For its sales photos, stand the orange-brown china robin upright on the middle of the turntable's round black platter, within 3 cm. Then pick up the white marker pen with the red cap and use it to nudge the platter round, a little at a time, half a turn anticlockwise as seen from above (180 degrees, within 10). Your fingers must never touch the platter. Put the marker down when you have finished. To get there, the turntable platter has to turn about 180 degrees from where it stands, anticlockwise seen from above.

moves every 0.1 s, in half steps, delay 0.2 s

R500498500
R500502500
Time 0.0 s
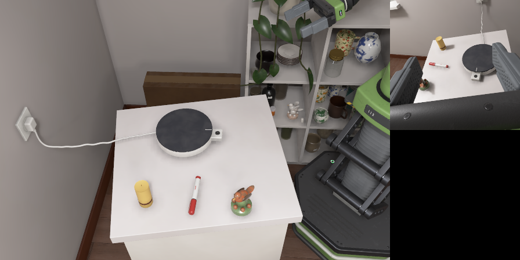C549 R559668494409529470472510596094e667618522

R500512500e500512500
R500524500e501528499
R500538500e501542499
R500546500e497546503
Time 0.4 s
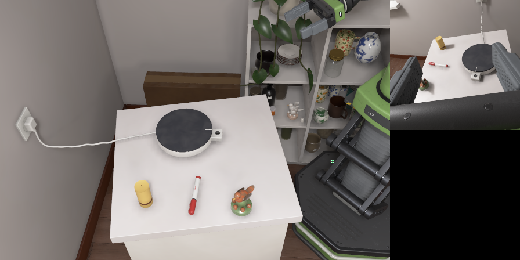C549 R559671494409529470472509596094e667621522

R500554500e492548509
R499550501e495546506
R499544501e499544499
R500542500e501544496
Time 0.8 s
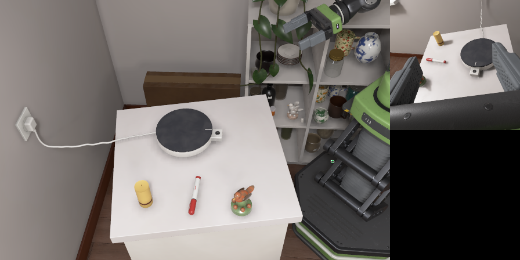C549 R559681494409529470472510595094e666630524

R500542500e501544499
R500542500e500544500
R500542500e500544500
R500542500e501544499
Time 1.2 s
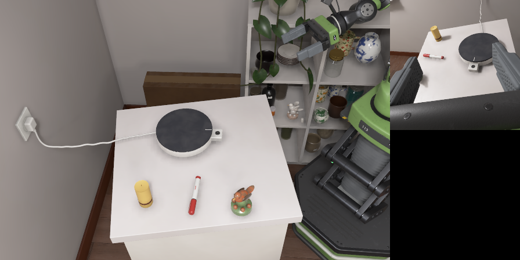C549 R559690494409529470472510596094e666639523

R500544500e500546500
R500542500e500546500
R500540500e501544499
R500540500e501542499
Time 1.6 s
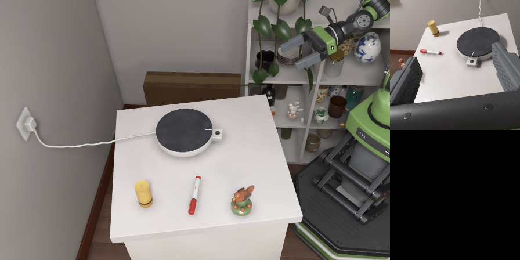C549 R559700494409529470472510595094e666649523

R500538500e501542496
R500530500e508540491
R500516500e508526491
R500504500
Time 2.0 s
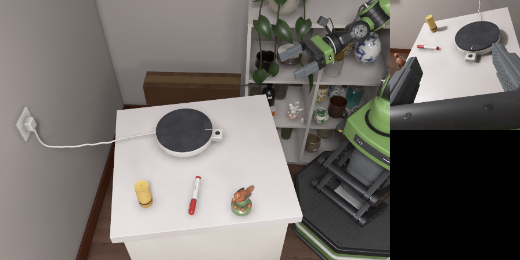C549 R559707494409529470472510596094e667657523

hold
hold
hold
hold
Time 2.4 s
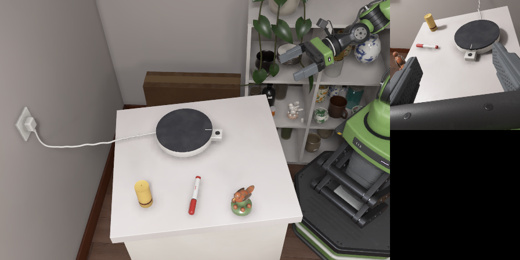C549 R559708494409529470472509596094e667658522

R499498499
R497494497503500500500
R491488492509498502500
R485482487513498504500
R477476477519496503500
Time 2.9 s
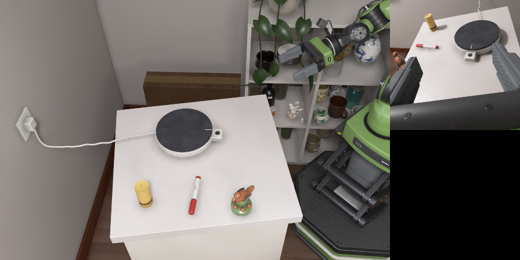C549 R559707493409529471472507596094e667658520

R471472466524496503500e478474440
R465474452529494504500e470472428
R458480439530490503500e460474422
R452490425530488500500e450478421
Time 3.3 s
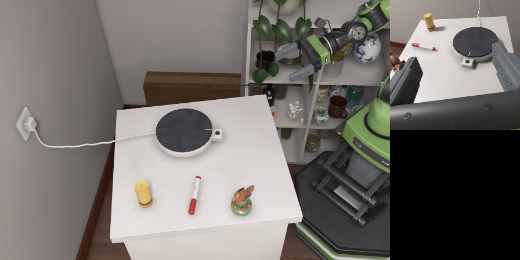C549 R553702487409532473469491594094e663653509

R448504411528486496500e439484418
R446520401525484493500e429490420
R447540394522482490500
R448558390518480486500
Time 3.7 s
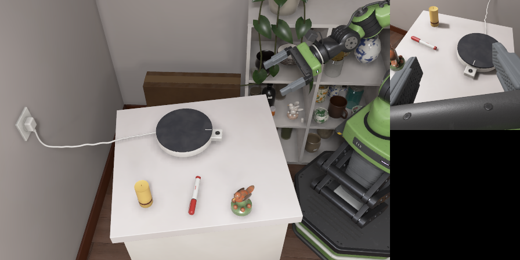C549 R543702469413540471459473587094e651649493

R452572385510478482500e405516442
R460580389505480480500e401524457
R467582398499482480500e405528474
R477578402493484481500e411532480
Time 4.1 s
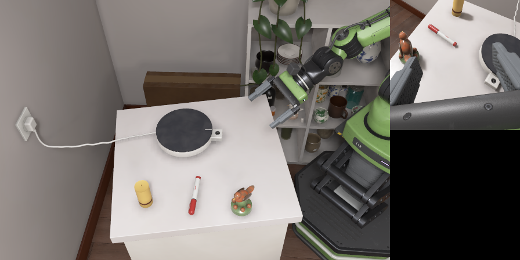C549 R532717446423553464444472578094e631652481

R484570413489486479500e416536489
R490558424486488480500e426536499
R494546435483490483500e435534504
R494536447484494485500e447532506
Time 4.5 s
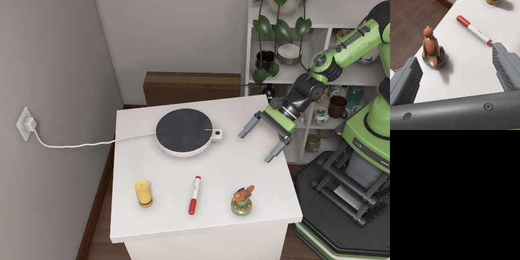C549 R528732427436560453433485573094e614659478

R496524459487496488500e458526508
R498514472491496492500e471520509
R501504484493498496500e482512505
hold
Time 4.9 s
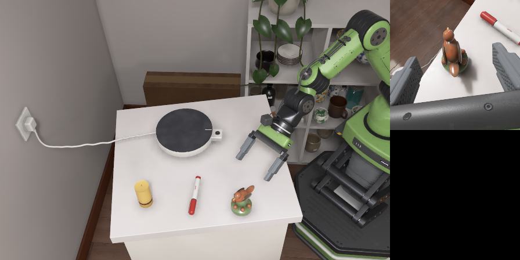C549 R527738418443561445430498571094e605665480

R500498500
hold
hold
hold
hold
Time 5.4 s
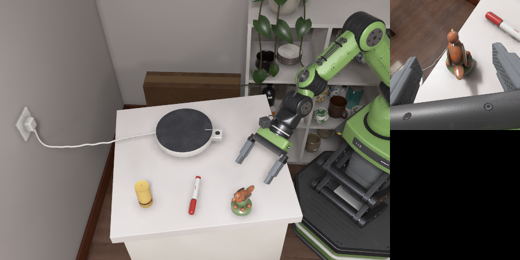C549 R527738417444561444429500571094e604665480

R503496503
hold
R502496504
hold
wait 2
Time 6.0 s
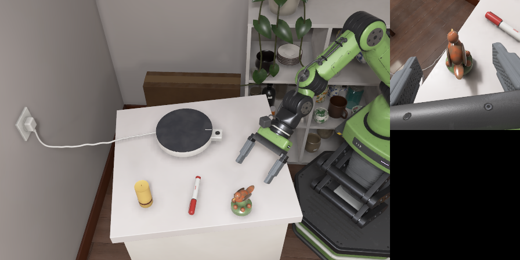C549 R527738417444561444429500571094e604665480

R492518491
R485540478
R476562470
R473568468
R471564469500500500500
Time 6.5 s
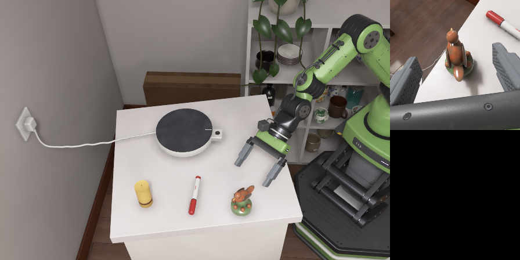C549 R525744414444561444429500571094e599670477

R476552470
R482536478
R489522488
R496508496
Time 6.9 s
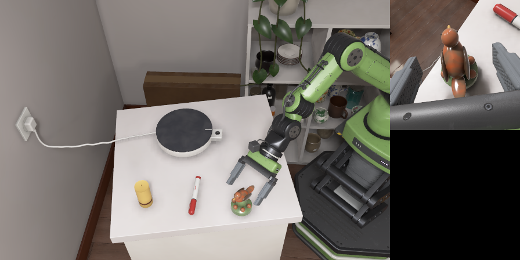C549 R519756408444561444429500571094e590680472

hold
hold
hold
R501498501500500500460
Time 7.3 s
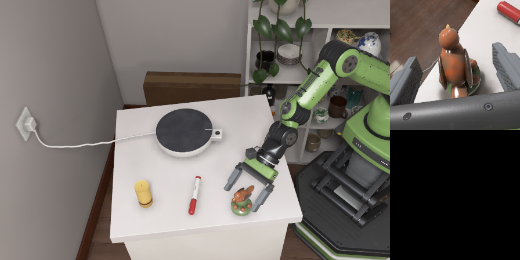C549 R518759407444561444429500571094e590681472

R500498503500500500460
R499498501500500500460
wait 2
R503496500500500500460
R503496500500500500460
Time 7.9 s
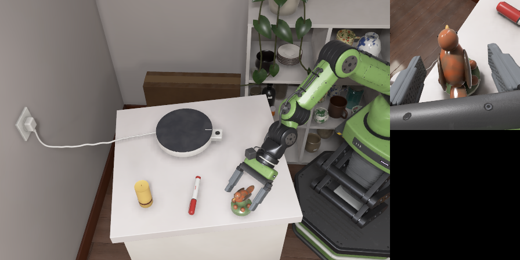C549 R518759407444561444429500571068e589681472

R501496501500500500460
R501498501500500500460
hold
R500478503
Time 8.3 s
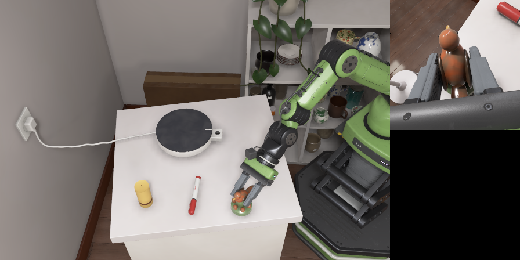C549 R518758407444561444429500571038e590681472

R500444503
R490416518500502500500
R475410542500506500500
R457428572499510501500
R446456591499512501500
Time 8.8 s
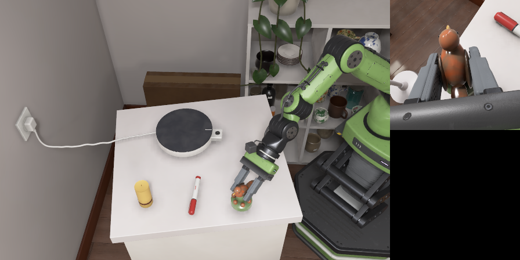C549 R516747409444561445430500571038e594675475

R438482603500514500500
R435490603500514500500
R436492601500514500500
R436490604500516503500
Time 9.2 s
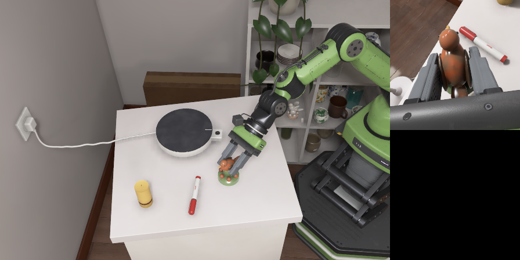C549 R505740427439561450437500577038e593675483

R438490605500516503500
R439490604499514501500
R436490604500514500500
R436490604500516500500
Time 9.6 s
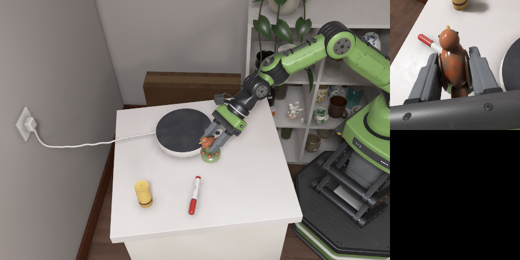C549 R492738448434561457445500584038e588680491

R439492601501516501500
R439494601500516503500
R446510591499512501500
R460534569499510501500
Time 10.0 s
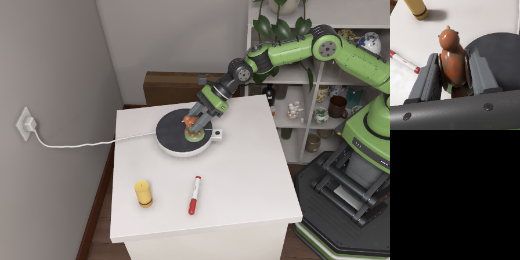C549 R479738469430561464454500589038e582690498

R477538541
R492520517501504501500
hold
hold
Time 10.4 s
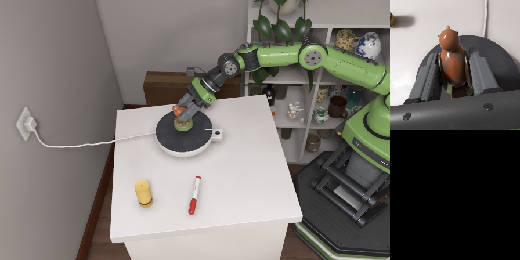C549 R471744482427561468459500591038e578700502

hold
R501496499
R501498499
R504508498
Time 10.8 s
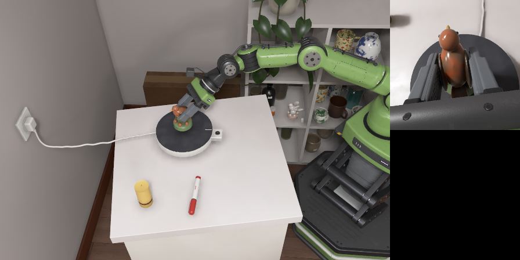C549 R471744482427561469460500592038e578700502

R506518500499500501500
R506520503
R504516501
R504508498
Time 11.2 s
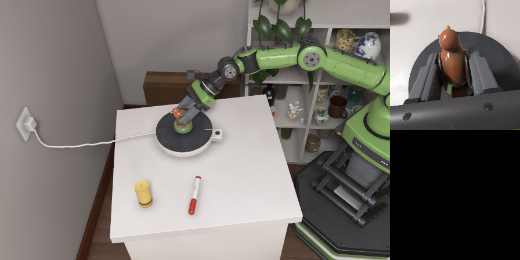C549 R471748482427561468460500592038e578700502

hold
hold
R503498500499500499537
hold
hold
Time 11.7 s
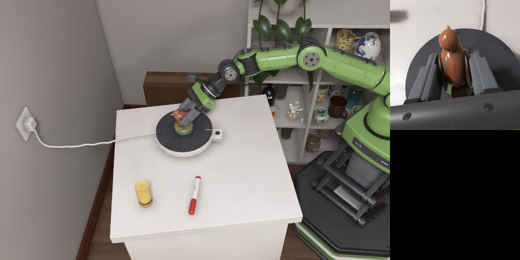C549 R471749482427560468460500592038e578701502

hold
hold
hold
R504496501
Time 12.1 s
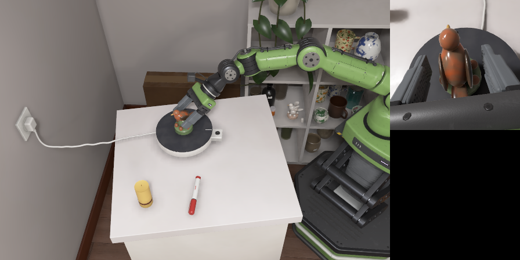C549 R471749482427561468460501592075e578701503

R512486505
R522470509e519466517
R539446516e535440523
R555428517500498500500
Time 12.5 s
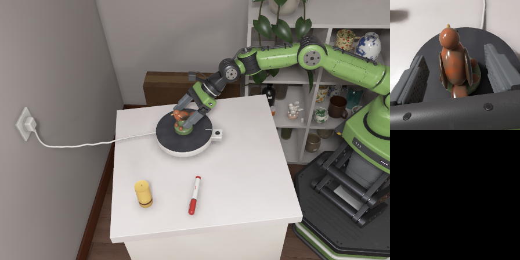C549 R473747483427561468460501592075e580698504

R558420495500492503500
R550428465500484503500
R534450423497476503500
R521474395496472504500
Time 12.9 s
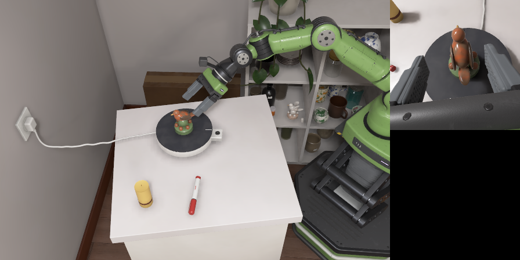C549 R484732482428559464455500590075e589683507

R513496383495468506500
R512510385496468507500
R512522387495470506500
R514532389496470504500
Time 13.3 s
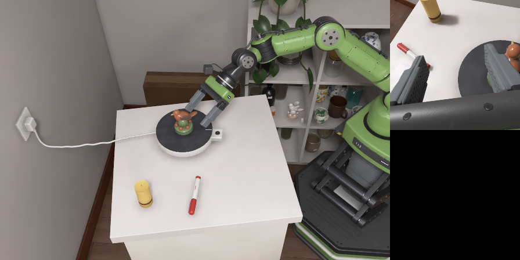C549 R487731459435556448438500578075e587685503

R514544394496472504500
R514552400495472506500
R512552412495476503500
R510546429495480503500
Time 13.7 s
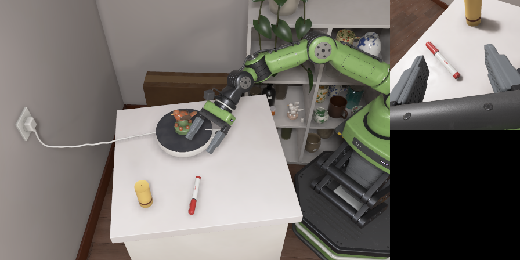C549 R489740437445552434423500564075e580694496

R508526458
R504510487
R503496500
hold
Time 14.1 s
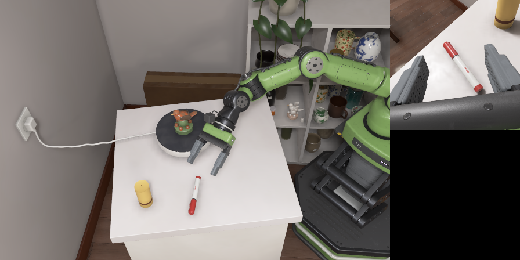C549 R490746427451550428418500557075e577701493

R500500500500500500482
R492518488
R484540475
R475560465501498501500
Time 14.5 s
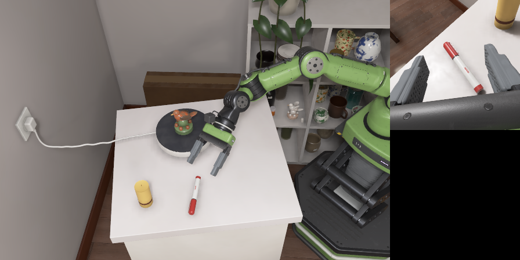C549 R489748427451550428418500557075e576703492

R472568462
R477568466
R481560473500500500500
R488542484
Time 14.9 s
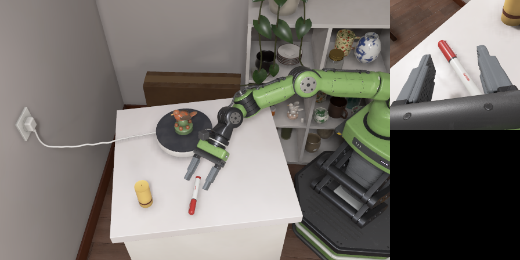C549 R484762419452550428417500556057e572719484

R494530492
hold
R501502501
hold
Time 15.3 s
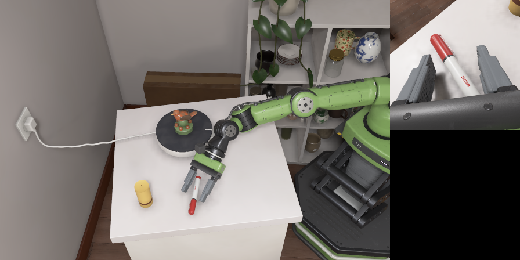C549 R482769417452550428417500556057e572731478

hold
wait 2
R504496498
hold
hold
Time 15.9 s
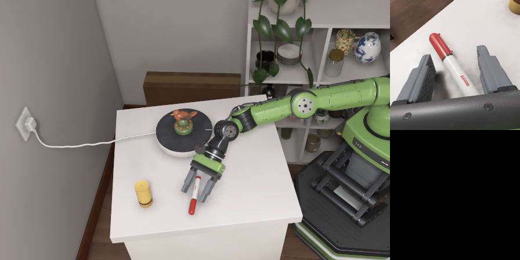C549 R482769417452550428417500556057e572730478

hold
R503496503500500500460
R504496501500500500460
R503498500500500500460
R503498500
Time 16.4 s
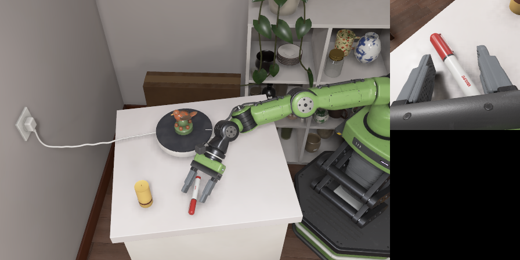C549 R482769417452550428417500556057e571730479

R501498501500500500460
R501496501500500500466
hold
hold
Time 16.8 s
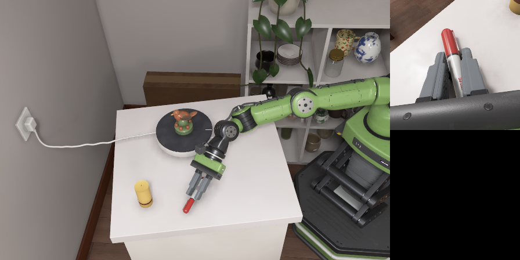C549 R482769417452550428417500556017e572730478

hold
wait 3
R504462501
R504428504
R508402524503504500500
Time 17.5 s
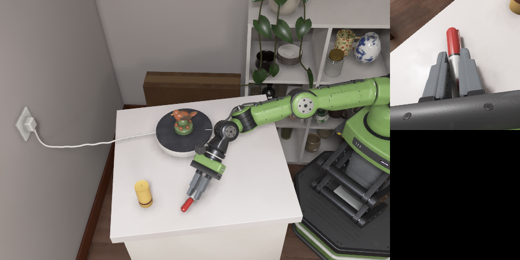C549 R482767416452550428417500556015e571729479

R515408546504508498500
R523420574505512497500
R529444593507514495500e533392556
R531460606507516493500
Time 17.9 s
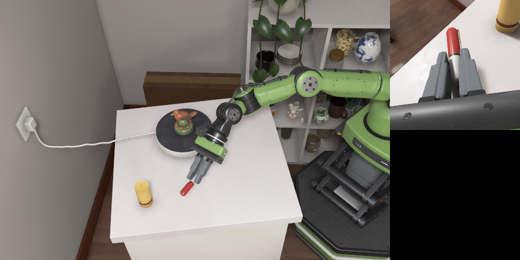C549 R484749425448552432420499560015e574707487

R532468609508516491500
R533476610508516491500
R533482610508518491500
R533490613508518491500
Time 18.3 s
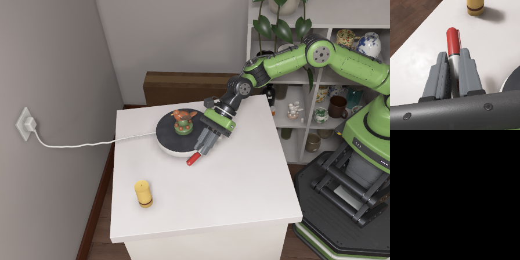C549 R491742447444558441428500569015e583689498

R533496613508518491500
R533506613508518491500
R533512610508518491500
R533522610508516491500
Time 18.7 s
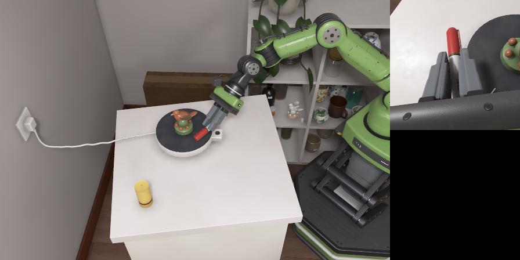C549 R497742470440565452438500578015e592680507

R531530603505516491500
R524546581504512493500
R516556549504508496500
R508542521
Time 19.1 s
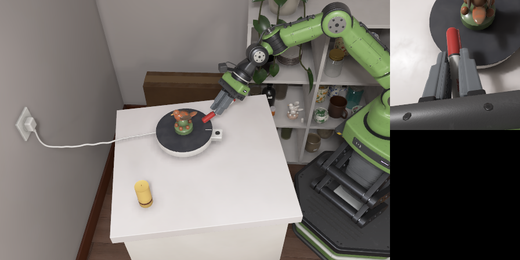C549 R503748491439570462446500584015e596678514

hold
hold
hold
hold
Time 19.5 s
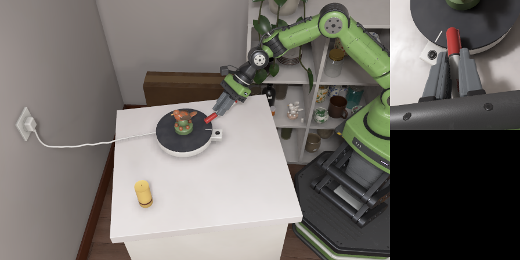C549 R504754493440571463448499585015e595680515

hold
R500508500
R497518503499500499500
R490516523
R481504548
R469504558
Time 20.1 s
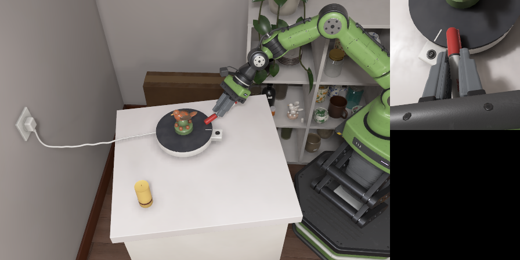C549 R503756494440571463447500585016e594682516

R463502550
R475494531
R492486509
R517480483
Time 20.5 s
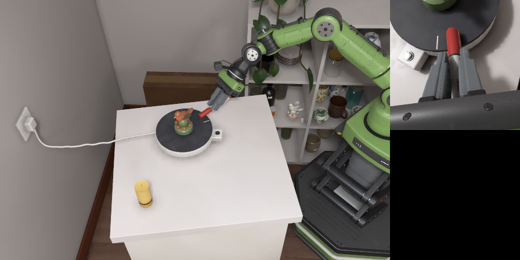C549 R497756504440571462447500585015e591689521

R536482460
R538494445
R531504444
R518512462
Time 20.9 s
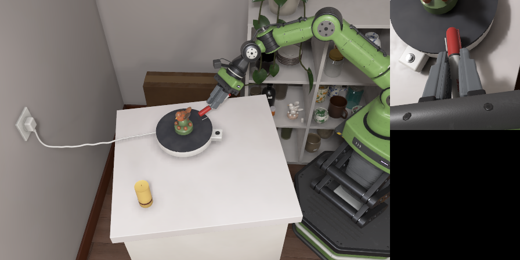C549 R501754500440571463448500585015e594683518

R507514490
R491510525
R480504549
R468504557
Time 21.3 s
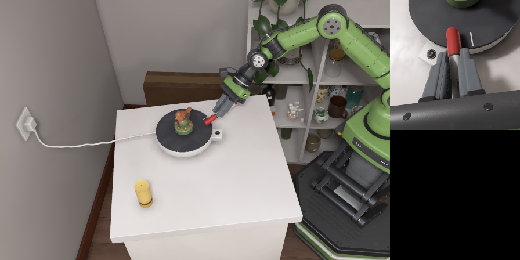C549 R503756494440571463447500585015e594682517

R463502550
R474494533
R493486510
R517480483
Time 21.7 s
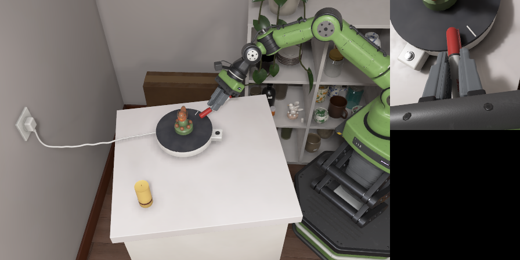C549 R497756504440571463447500585015e591689521

R533482460e518456473
R537494447
R530504446
R516512464
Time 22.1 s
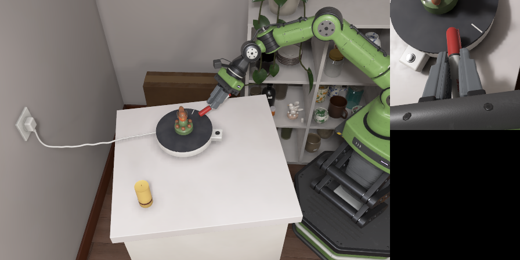C549 R501754499440571463448500585015e593682517

R507516490
R493510523
R481504548
R469504558
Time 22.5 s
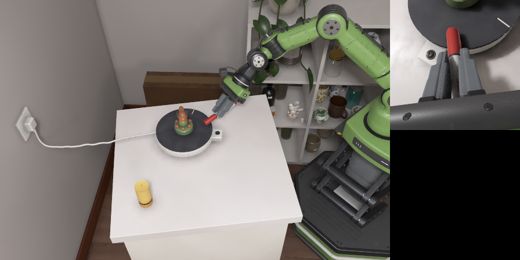C549 R503756494440571463447500585015e593682516

R463504553
R474496533
R490486515
R500484503
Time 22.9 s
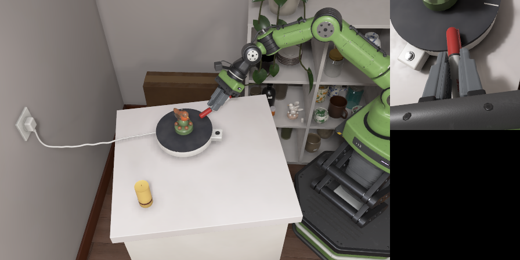C549 R497756504440570462447500585015e590689521

hold
R503496500
hold
R505496497
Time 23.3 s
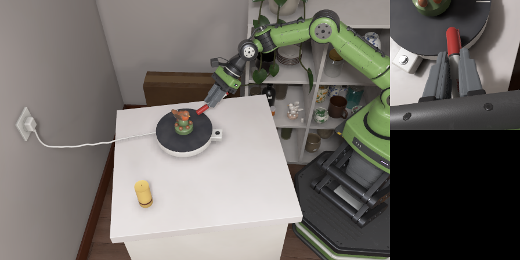C549 R496755505440571463448500585015e591688520

R520492480
R535488461
R537494447
R531504444
R518516462
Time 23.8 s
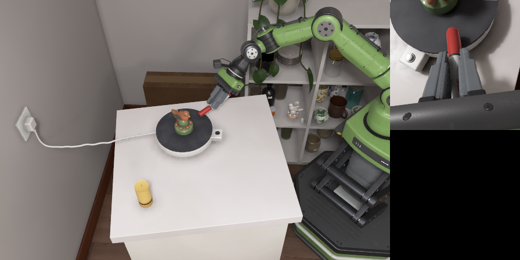C549 R501754500440571463448500585015e594682517

R505518488
R494512522
R484506545
R472506555
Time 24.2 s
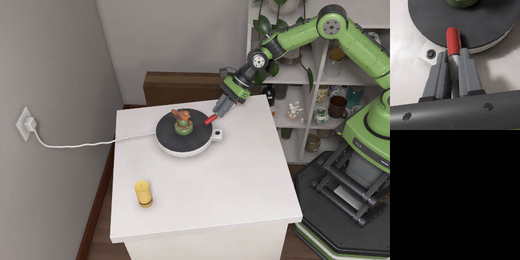C549 R503756493440571463447500585015e593682516

R469504550
R479496530
R493486510
R513480485
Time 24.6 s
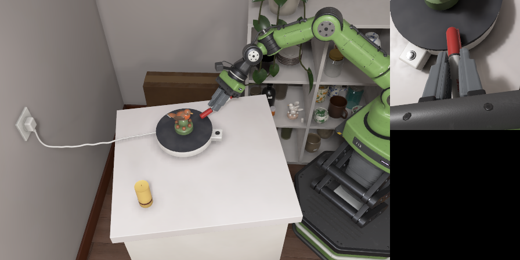C549 R498756503440570462447500585015e591688521

R529480462
R533492449
R527504449
R515514468
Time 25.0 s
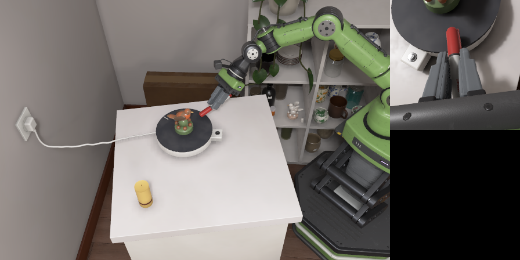C549 R501754499440571463448500585015e594682517

R505518491
R493514523
R484508545
R473506554
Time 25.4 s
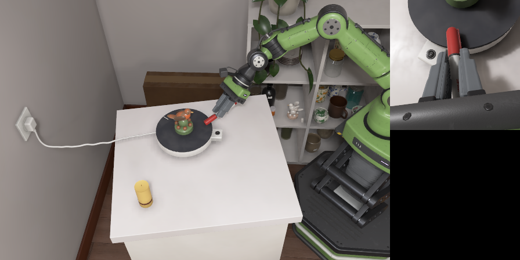C549 R503756494440571463447500585015e593682516

R467504549
R478496531
R492486512
R500484503
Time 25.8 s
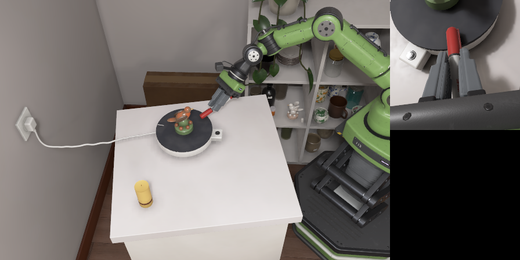C549 R498757503440570462447500585015e591688521

hold
hold
hold
R512478478499496504500
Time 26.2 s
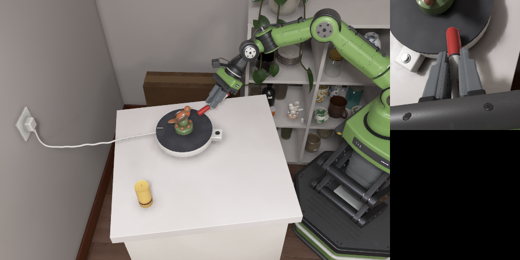C549 R497755504440571463448500585015e591687520

R524462452497492506500
R535468422497486506500
R543490401496482504500e511468467
R539502387495480506500
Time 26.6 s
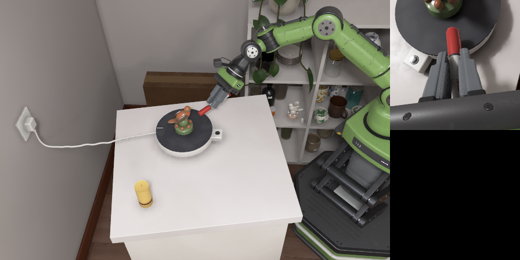C549 R500751498440569460445500583015e594682518

R530502385493478507500
R518502384492478509500
R505502384492478509500
R493502381492476506500
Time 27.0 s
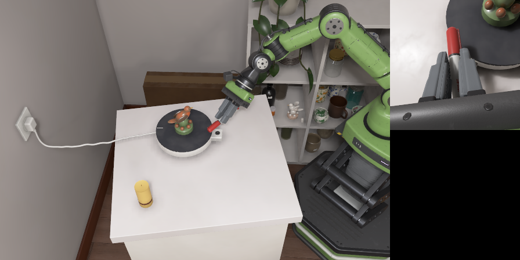C549 R507751475443565449433500574015e593679511

R481502386492478506500
R470502387492480506500
R461502390493482507500
R456500393493482507500
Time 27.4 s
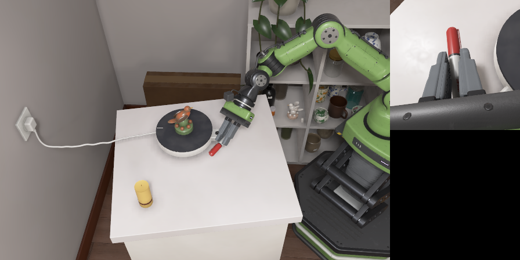C549 R504752451449559437422500563015e585687504

R452502398492484506500
R451510405493484505500
R453522415495486503500
R467546438496492504500
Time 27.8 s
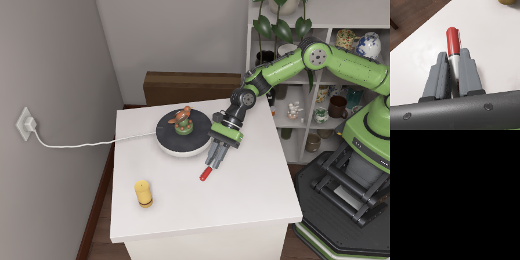C549 R495753429456554428415500552015e576704492

R480568466497496503500
R492562488
R499544499
R501518501
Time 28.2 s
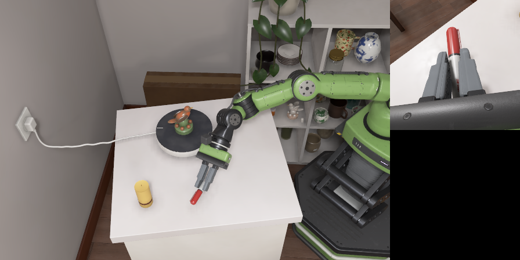C549 R488764418460552425412500547015e571724484

hold
hold
hold
R501498501500500500540
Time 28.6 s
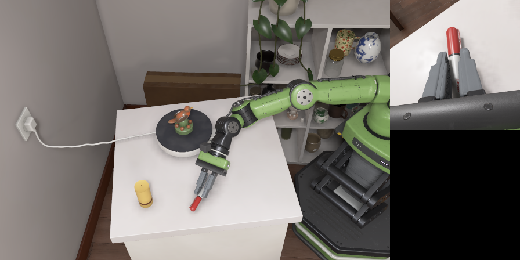C549 R488768418460552425412500547015e571726483

R501498501500500500540
R503498500500500500540
R503496500500500500540
R503496500500500500534
hold
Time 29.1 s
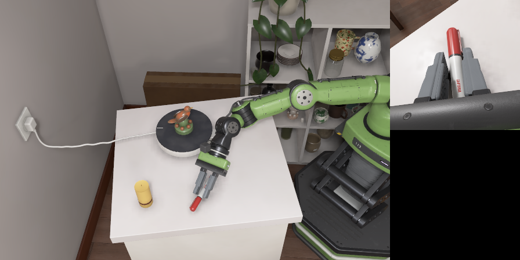C549 R488768418460552425412500547037e571726483

hold
hold
R503490503
R503478503
R505456507
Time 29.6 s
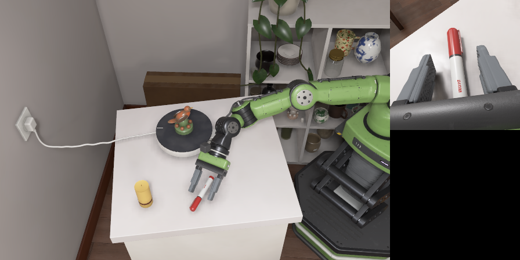C549 R488768417460552425412500547056e571725483

R508432512
R513414522
R520406531
R523408537
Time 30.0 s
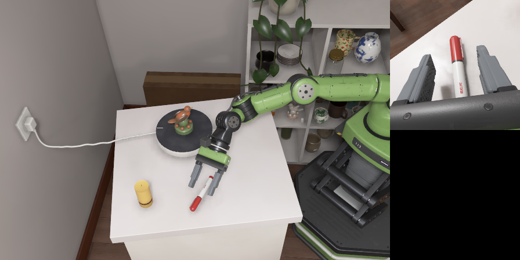C549 R489759419460552425412500547056e572715487

R522418536
R517440526500500500500
R509468514
R504490504
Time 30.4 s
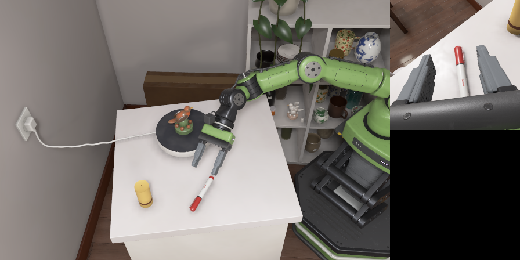C549 R493741426459552425412500547056e577701493

hold
hold
hold
hold
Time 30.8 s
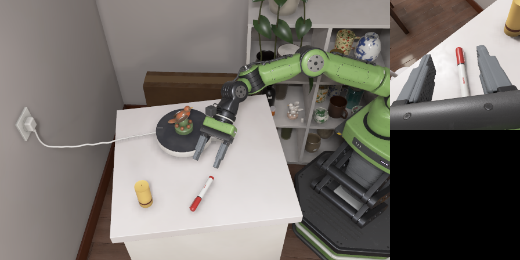C549 R493739427459552425412500547056e577701494

hold
hold
hold
hold
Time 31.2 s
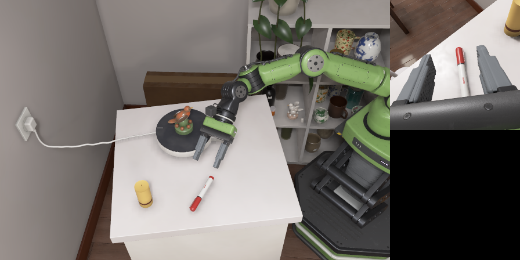C549 R493739427459552425412500547056e577701494

hold
hold
hold
hold
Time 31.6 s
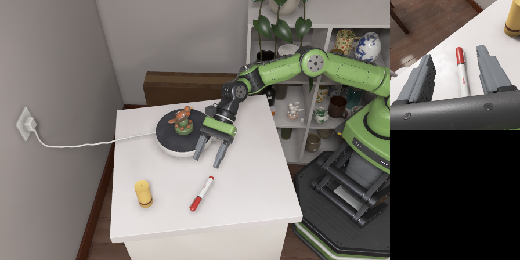C549 R493739427459552425412500547056e577701494

done
